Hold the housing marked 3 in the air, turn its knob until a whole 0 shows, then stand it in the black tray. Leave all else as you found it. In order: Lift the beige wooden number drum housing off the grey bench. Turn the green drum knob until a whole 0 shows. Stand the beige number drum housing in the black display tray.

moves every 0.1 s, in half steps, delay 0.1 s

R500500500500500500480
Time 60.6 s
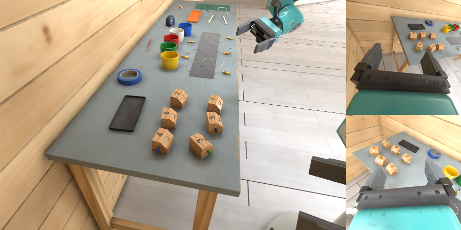C541 R567578445412522457452470583094 L552577295419524554554493584094

R492504485502494498500 L497502508500504500500
R479510461505486497500 L491506517500510500500
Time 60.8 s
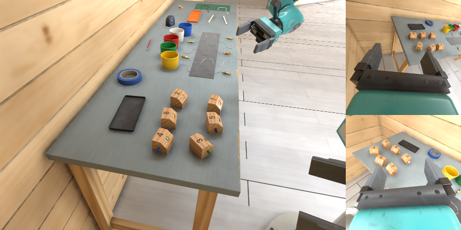C541 R567578445412522457452470582088 L552577296420524554555493584094

R463518432507478493500 L485510530498516502500
R451526408511470492500 L482510540498522502500
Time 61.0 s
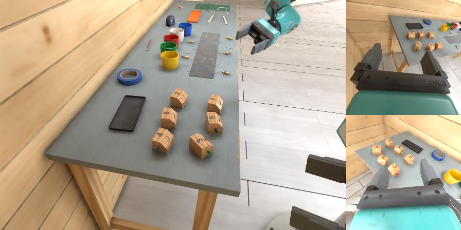C541 R564579440416524452446469578074 L550578298422524558558494581094

R444532397514464490500 L479512545498526500500
R445532395514462488500 L479512547498526502500
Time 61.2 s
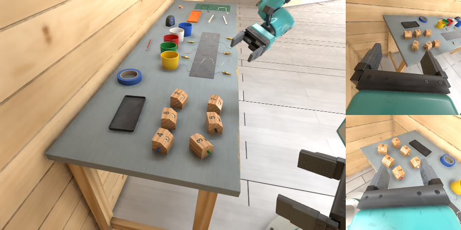C541 R558582428423529443436468570074 L548579303428524565566495575094

R447534395514460486500 L479514547500526502500
R448536397514458486500 L479514545500526502500
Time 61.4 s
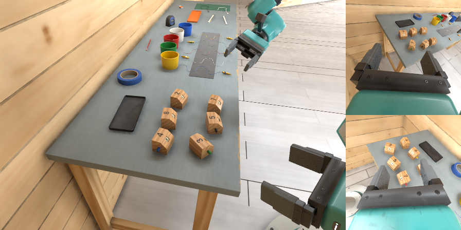C541 R552586417434536434425468558074 L546580308434524571573496569094

R446538397516454486500 L479514545498526502500
R448540399518452486500 L481512544498526502500
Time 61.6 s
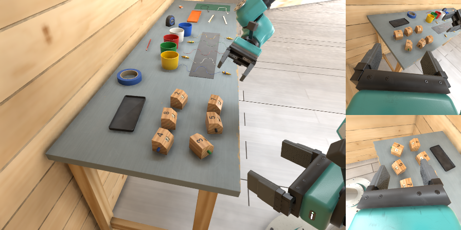C541 R546590405448543426415470542074 L544582313442524578579496561094

R452544402518450485500 L479512545498526502500
R455546408518448485500 L479514545498526502500
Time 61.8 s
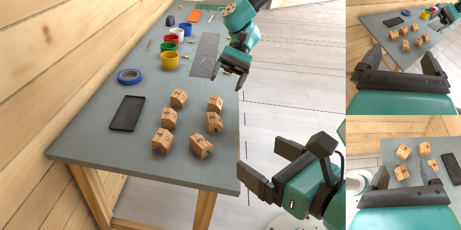C541 R541595394465551421407472523074 L541583318449524583585497553094

R460548417518448485500 L479514543498526500500
R464548426518448485500 L481512544498526500500
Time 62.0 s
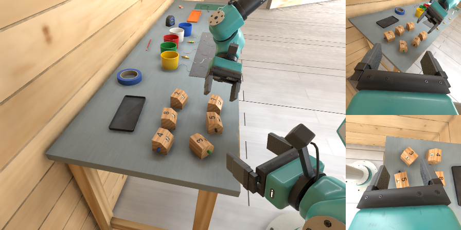C541 R536600384485558420403477502074 L539585323458525587590498544094

R469550433518446485500 L479512545498526502500
R474550444518446485500 L479514545500524502500
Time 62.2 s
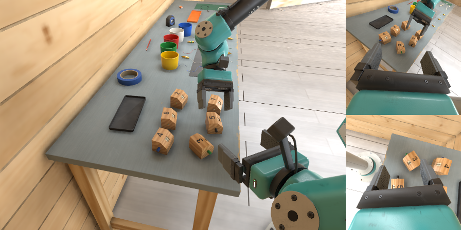C541 R532605376505564423403483481074 L537586328467525591594498535094

R480546457518452485500 L482512542500522502500
R486538470516460488500 L485510532498520502500
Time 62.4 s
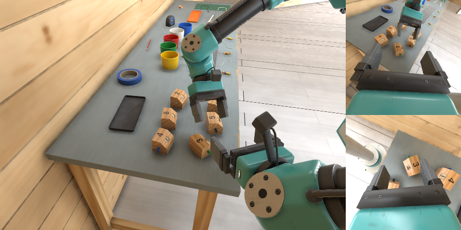C541 R530611370524568431409491460074 L535588333475525593597499526094

R492526483511470492500 L490506525498514502500
R496518489507480495500 L494506515500508500500
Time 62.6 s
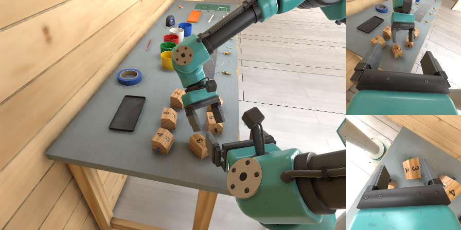C541 R529614368535570438415497448074 L533589336482526595598500519094

R497510495503490496500 L497502508500504500500
L498500502500502500500
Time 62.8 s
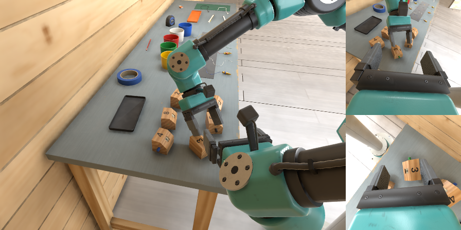C541 R528616367540571442418500443074 L533589337484526595599500517094

hold
hold
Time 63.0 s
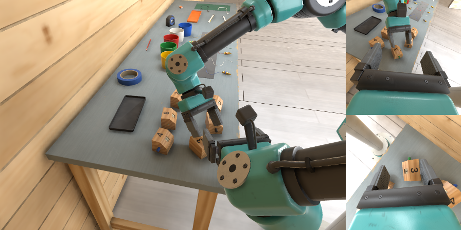C541 R528616367541571442418500442074 L533589337485526595599500516094

R494502487500502502500
R485506476500504502500
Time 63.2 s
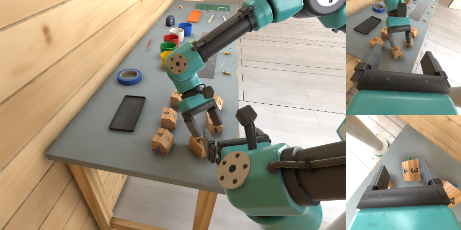C541 R528616367541571442418500442074 L533589337484526595599500516094

R489526478
R495546491
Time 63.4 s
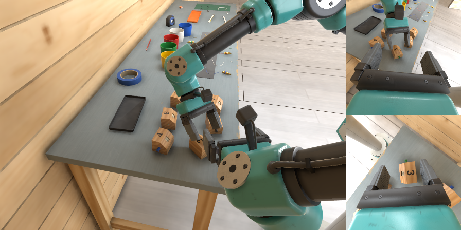C541 R526617363540571442418500443074 L533589337484526595599500516094

R498556500
R498554502
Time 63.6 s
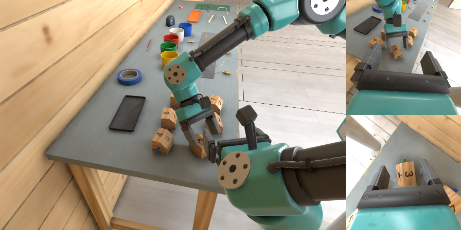C541 R526623363540571442417500444074 L533589337484526595599500516094

R498540500
R500524498500500500460
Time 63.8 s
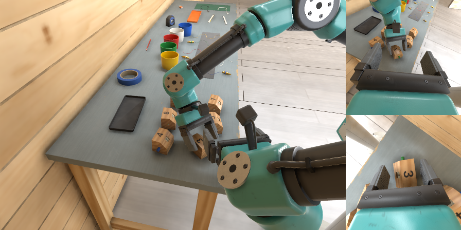C541 R526629363540571442417500444074 L533589337484526595599500516094

R500510500500500500460
R500504500500500500460
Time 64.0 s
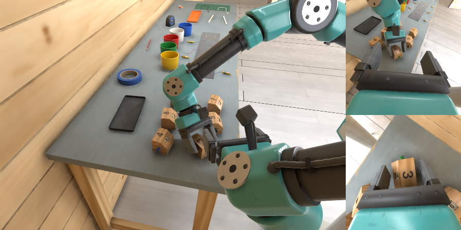C541 R526631363540571442417500444065 L533589337484526595599500516094

R500500500500500500460
R500500500500500500460
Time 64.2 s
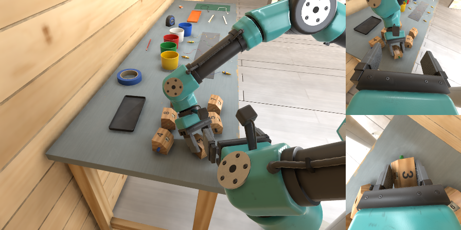C541 R526631363540571442417500444050 L533589337484526595599500516094

R500500500500500500490
R500498500500500500490 L500500500500500500462
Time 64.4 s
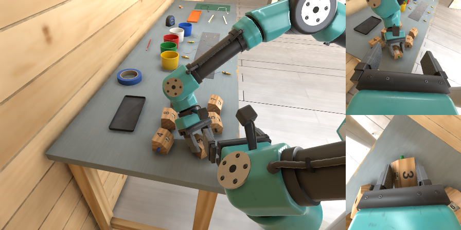C541 R526631363540571442417500444050 L533589337484526595599500516094

R500486500500500500490
R500472500
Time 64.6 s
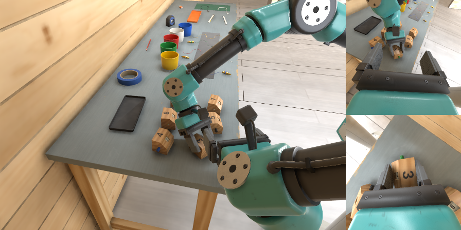C541 R526631363540571442417500444050 L533589337484526595599500516086

R502454500
R502436500498504500500 L500500502
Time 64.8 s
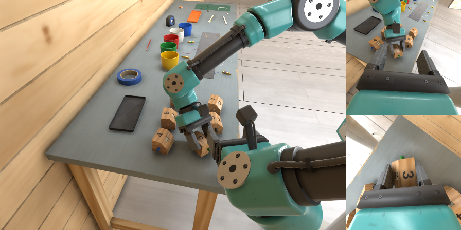C541 R526627363540571442417500444050 L533589337484526595599500516068

R500420500492514497500 L499502510
R502416500485526494500 L497504520
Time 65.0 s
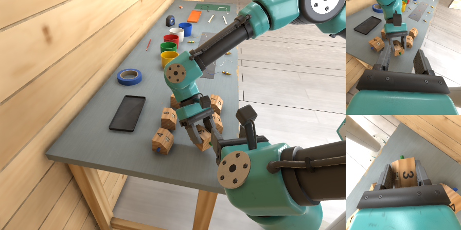C541 R526619363538570440416499446050 L532589338484526595599500516056

R504416501479536491500 L496508530
R506424501477540491500 L495510536
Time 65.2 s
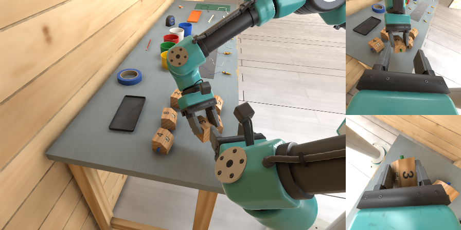C541 R526610363533565431410498456050 L532590340485526595599500516056

R507440505477538493500 L494510540
R509456507481532493500 L494510538
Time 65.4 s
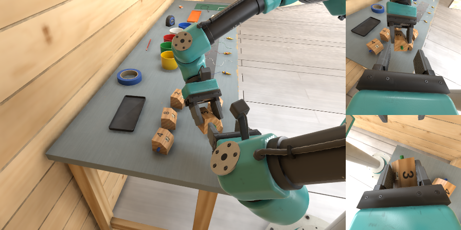C541 R527602363524558422405498470050 L531591344485526595599500516056

R507474507487522494500 L493510533
R505486505492512497500 L494506527
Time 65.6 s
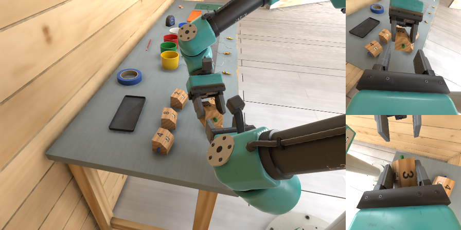C541 R528598364516552416402499481050 L531592349485526595599500516056

R504494503 L497504518
L499504510
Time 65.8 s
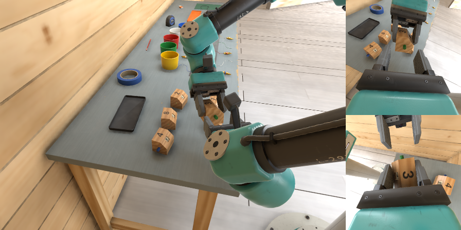C541 R528597364514550414401500484050 L530593351485526595599500516056

L499502504
hold
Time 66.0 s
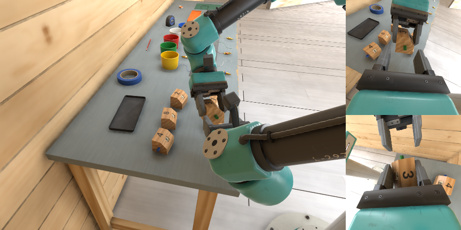C541 R528597364514550414401500484050 L530593352485526595599500516056

hold
hold
L501504510500498500466
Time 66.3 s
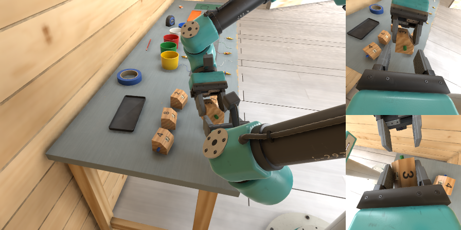C541 R528597364514550414401500484050 L530593352484526595599500516056

L503506521
L502508525
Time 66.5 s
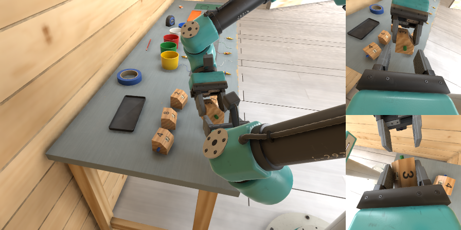C541 R528597364514550415401500484050 L530593353484526595599500517056

L500506524
L499506522
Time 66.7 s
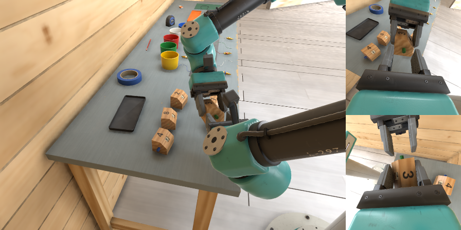C541 R528597364514550415401500484050 L530594356484526595599500517038

L500504514
L499502506
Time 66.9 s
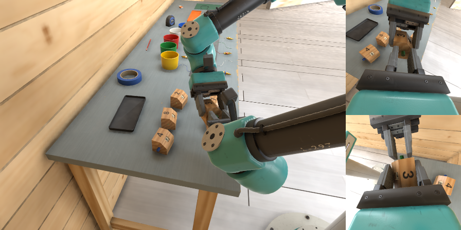C541 R528597364514550415401500484050 L530595358484526595599500517022

hold
L500500500500502500478
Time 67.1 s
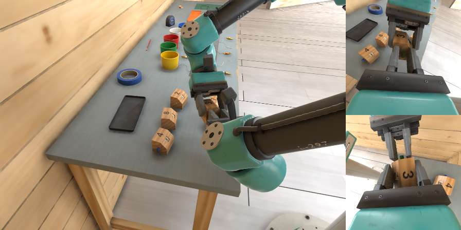C541 R528597364514550415401500484050 L530595359484526595599500517022

L500500500
hold
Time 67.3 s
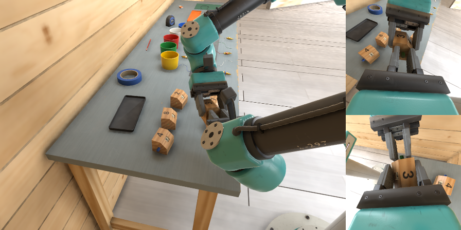C541 R528597364514550415401500484050 L530595359484526595599500516016

hold
L500500500501498496500
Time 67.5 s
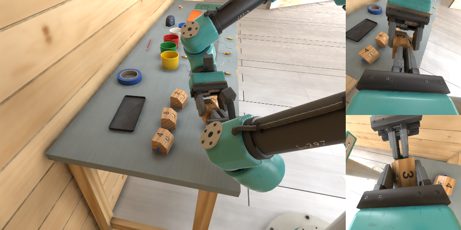C541 R528597364514550415401500484050 L530595359484526595599500516008

L500500500505494481500
L500500500508488461500
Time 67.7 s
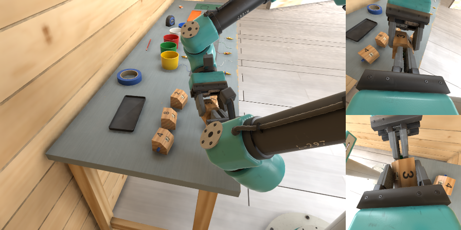C541 R528597364514550415401500484050 L530595359484526595599499517008

L500500500511484441500
L500500500511480425500
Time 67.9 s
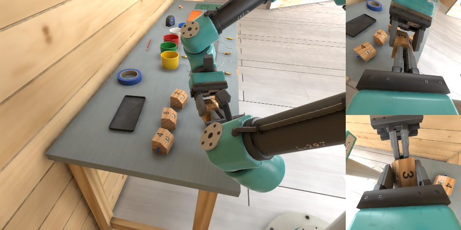C541 R529597364514550415401500483050 L530595359484526595597485520008

L500500500514478419500
L500500500514478421500
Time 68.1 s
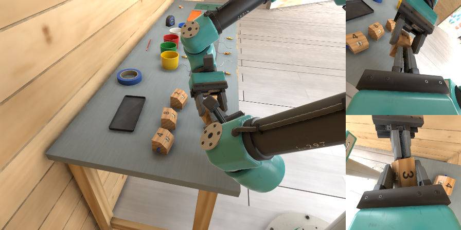C541 R529597364514550415401500484050 L530595359484526595587458526008

L500500500514478421500
R498500500500502500500 L502500500514478419500
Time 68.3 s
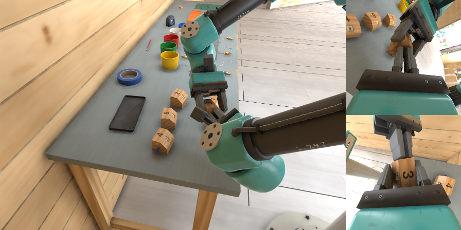C541 R529597364514550415401500483050 L530595359484526595568433530008

L502500500514478419500
L502500500514480419500
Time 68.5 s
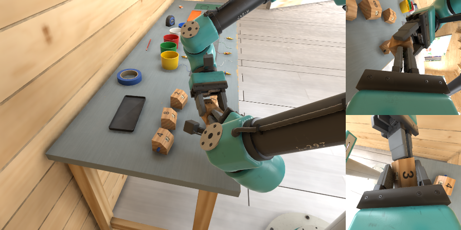C541 R529597364514550415401500483050 L530595359484526595542414530008

L502498500514480419500
L502498502513480423500
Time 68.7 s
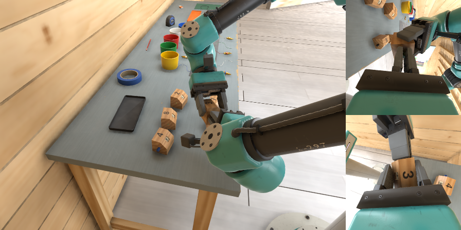C541 R529597364514550415401500483050 L530595359484526595511405528008

L502498502508486443500
L502498500505492466500
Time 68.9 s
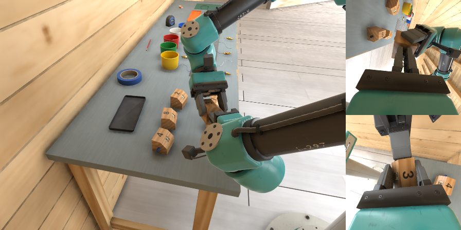C541 R529597364514550415401500484050 L530595359484526595481405523008

L502498500502496484500
hold
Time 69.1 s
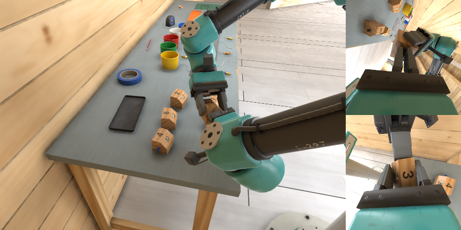C541 R529597364514550414401500484050 L530595359484526595467408520008

hold
L500500500500500500500
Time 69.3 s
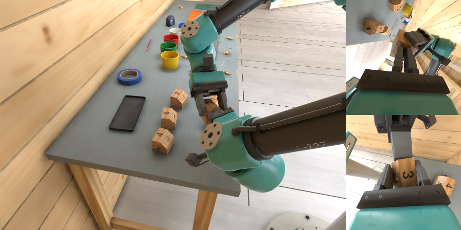C541 R529597364514550414401500484050 L530595359484526595465408519008

hold
hold
hold
L500500500500500500500
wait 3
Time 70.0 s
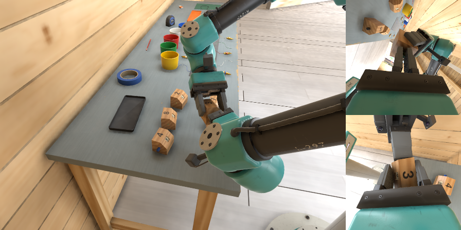C541 R528597364514550414401500484050 L530595359484526595464409519008

L500500500500500500512
hold
hold
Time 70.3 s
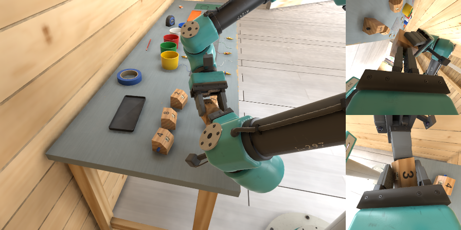C541 R528597364514550414401500484050 L530595359484526595464409519009

hold
L500500500500500500540
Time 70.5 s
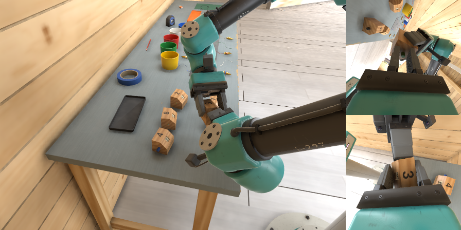C541 R528597364513550415401500484050 L530595359484526595464409519020

L503496490500500502540
L508490475499500504540
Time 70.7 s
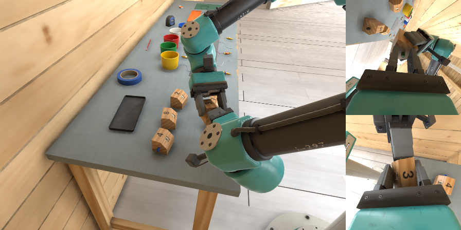C541 R528597364513550415401500484050 L530595359484526595464409519029

R489498506497508504500 L508486459500500502540
R472498514493518509500 L510486447500502500540
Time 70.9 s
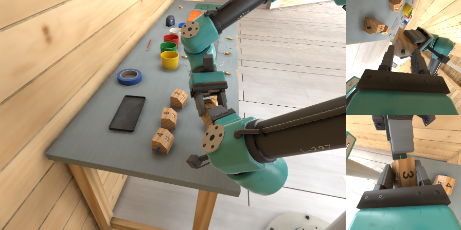C541 R528597364513550415401500484050 L531594356484526595465408519047

R452498525488532512500 L511484439500502500538
R432498535486546516500 L510484435500500500500
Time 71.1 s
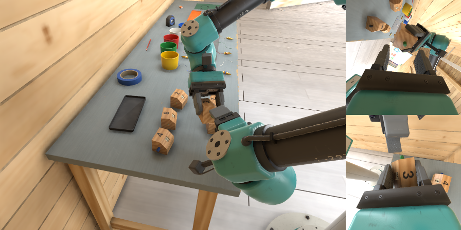C541 R526597365507548413401496490050 L532593351484526595466408519065

R421498543485554520500 L508484447
R416498546489558519500 L506488458
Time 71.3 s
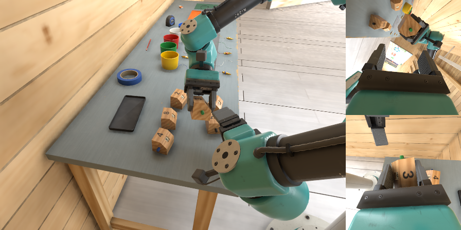C541 R518596369490543411401491507050 L533591344484526595466408519083

R416500550492558515500 L503494476
R415502554494560513500 L501498490
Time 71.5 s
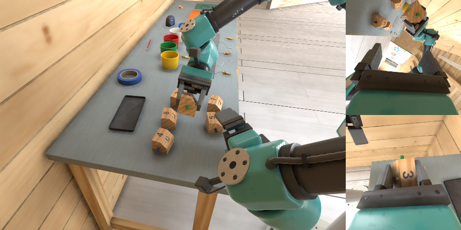C541 R509596374468538413405485528050 L533590339484526595466408519094

R413504556496562512500
R415506556499562508500
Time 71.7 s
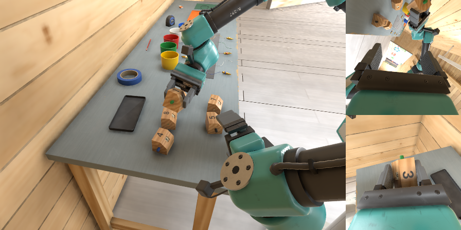C541 R500597379448534422415481548050 L534589338484526595466408519094

R415512556500562502500 L500500500
R415514558503562496500
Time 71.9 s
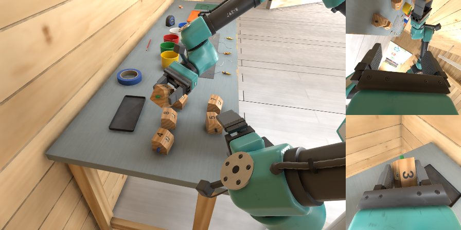C541 R491597385431532435428479567050 L534589338484526595466408519094

R419518559503560492500
R425522556502558488500
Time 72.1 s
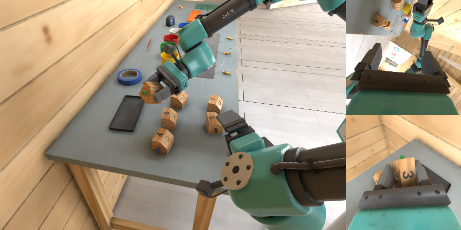C541 R481599392418533453445480581050 L534589338484526595466408519094

R434526551500554484500
R445526543499546482500
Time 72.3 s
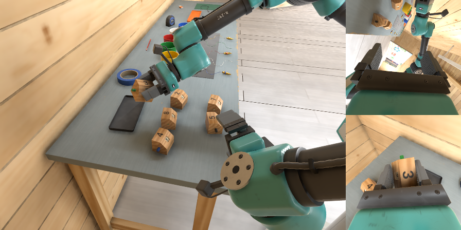C541 R473601398412537471463481591050 L534589338484526595466408519094

R457524532498538484500
R466520523496528485500
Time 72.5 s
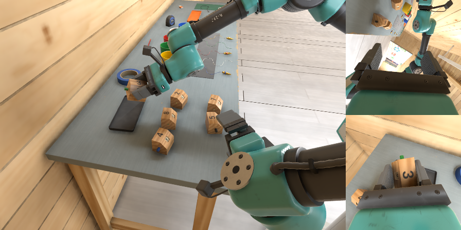C541 R467605402411543487478484596050 L534589338484526595466408519094

R473520518496522485500
R472528522493524481500
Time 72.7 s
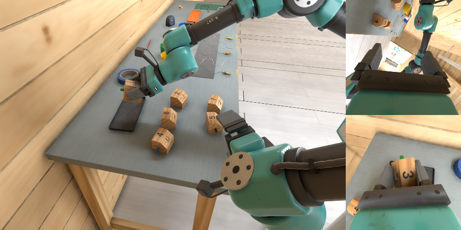C541 R464607405412548496488486598050 L534589338484526595466408519094

R466544525486530474500
R468560528482532469500
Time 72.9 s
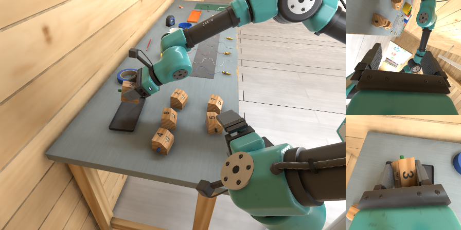C541 R461610407416554503496489599050 L534589338484526595466408519094

R475568521484524473500
R484560510490514484500
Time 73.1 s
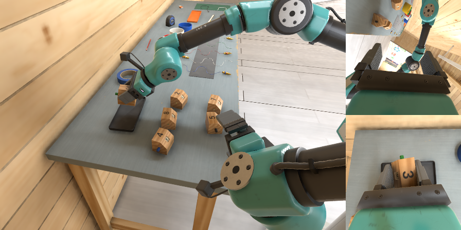C541 R457616410424565508507495600050 L534589338484526595466408519094

R493544505495508493500
R498524502
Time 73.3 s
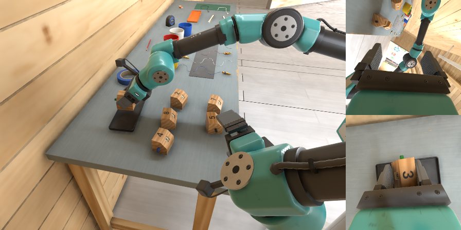C541 R456623411429570509512499599050 L534589338484526595466408519094

R500510502
R500504500
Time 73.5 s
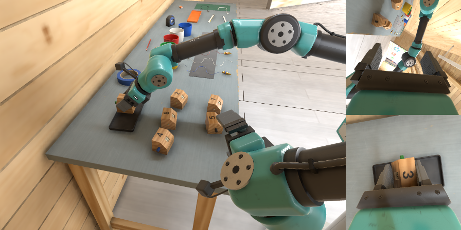C541 R455626412430571510514500599050 L534589338484526595466408519094

hold
hold
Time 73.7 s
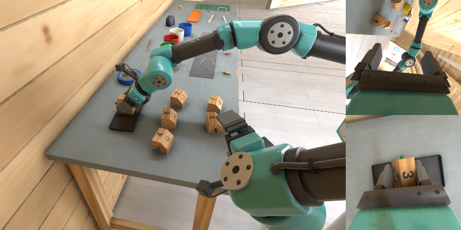C541 R455627412430571510514500599050 L534589338484526595466408519094

R500500500
R500504500
R500510500
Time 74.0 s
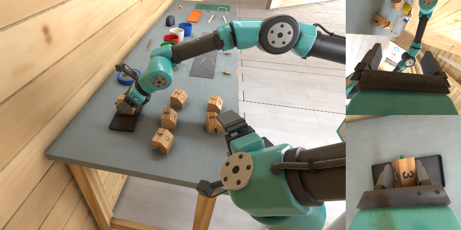C541 R455627412430571510514500599050 L534589338484526595466408519094

R500510500
R500508500
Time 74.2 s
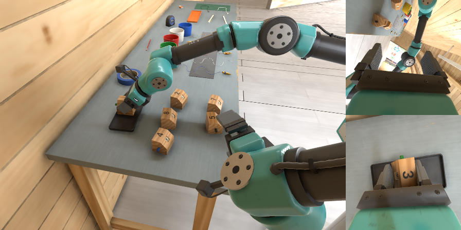C541 R455628412430571510514500599050 L534589338484526595466408519094

R500508500
R500510500
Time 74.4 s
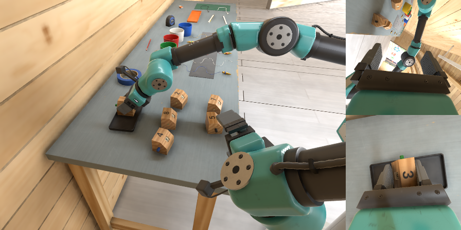C541 R455629412430571510514500599050 L534589338484526595466408519094

R500508500
R500508500
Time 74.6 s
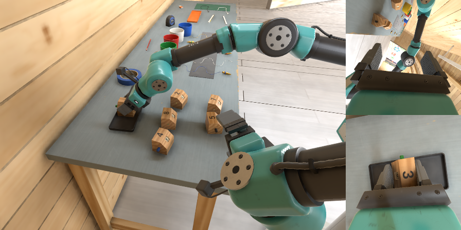C541 R455630412430570510514500599050 L534589338484526595466408519094

R500512500
R500500500
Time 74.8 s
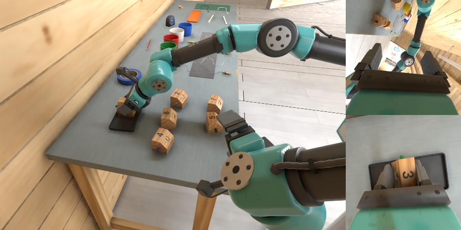C541 R455630412430571510514500599050 L534589338484526595466408519094

hold
hold
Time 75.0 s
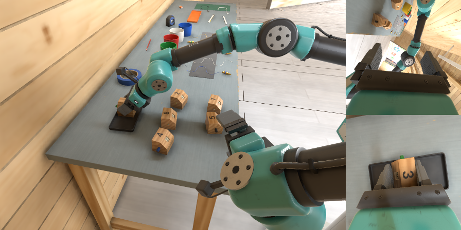C541 R455630412430571510514500599050 L534589338484526595466408519094

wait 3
R500500500500500500511
hold
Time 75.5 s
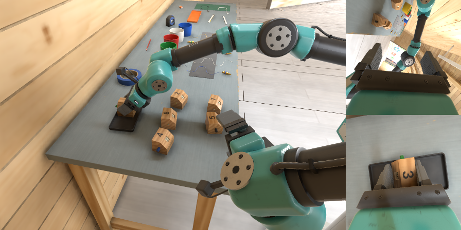C541 R455630412430571510514500599050 L534589338484526595466408519094

hold
hold
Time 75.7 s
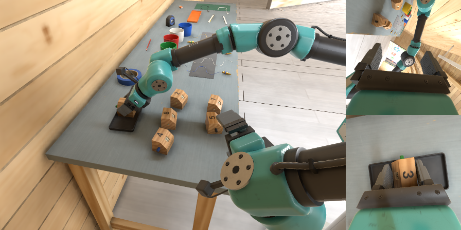C541 R455630412430571510514500599059 L534589338484526595466408519094

R500492500
R500472500
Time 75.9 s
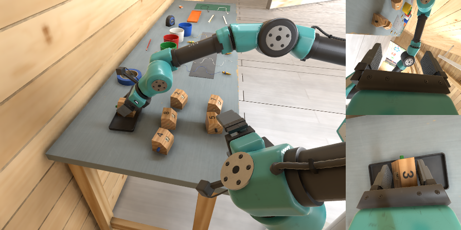C541 R455630412430571510514500599061 L534589338484526595466408519094

R504448501
R514426498
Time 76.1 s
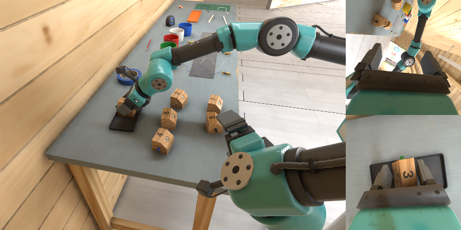C541 R455628412430571510514500599061 L534589338484526595466408519094

R529416494500500500533
R546418493
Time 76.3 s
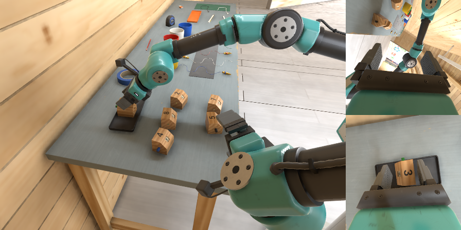C541 R457620412430570510514500599061 L534589338484526595466408519094

R552434493
R541458494
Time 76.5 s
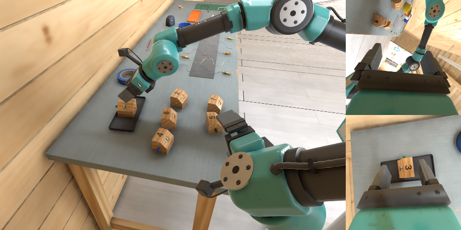C541 R461611411429570510514500599071 L534589338484526595466408519094

R527480496
R512492498
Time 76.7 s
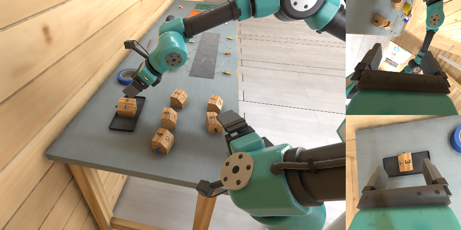C541 R466606410429570510514500599089 L534589338484526595466408519094

hold
hold
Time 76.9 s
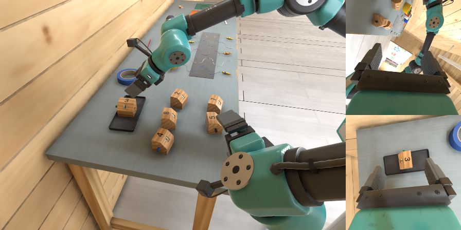C541 R468604410430570510514500599094 L534589338484526595466408519094

hold
hold
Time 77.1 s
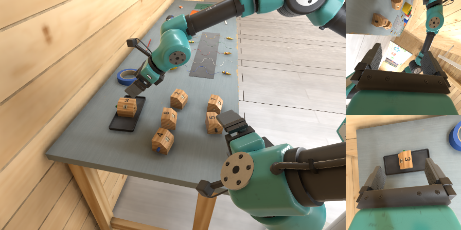C541 R468604410430570510514500599094 L534589338484526595466408519094

hold
hold
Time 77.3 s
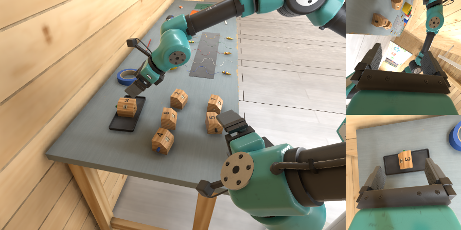C541 R468605410430570510514500599094 L534589338484526595466408519094

hold
hold
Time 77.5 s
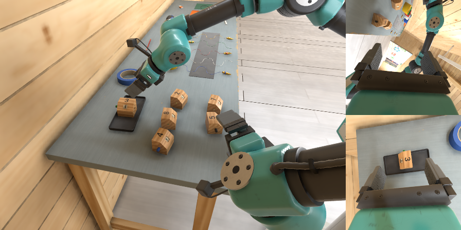C541 R468605410430570510514500599094 L534589338484526595466408519094

hold
hold
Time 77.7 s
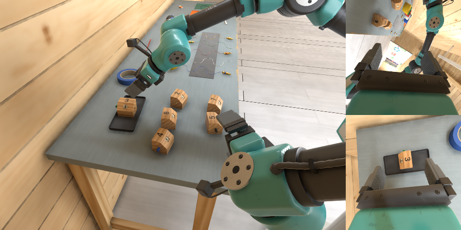C541 R468605410430570510514500599094 L534589338484526595466408519094

done
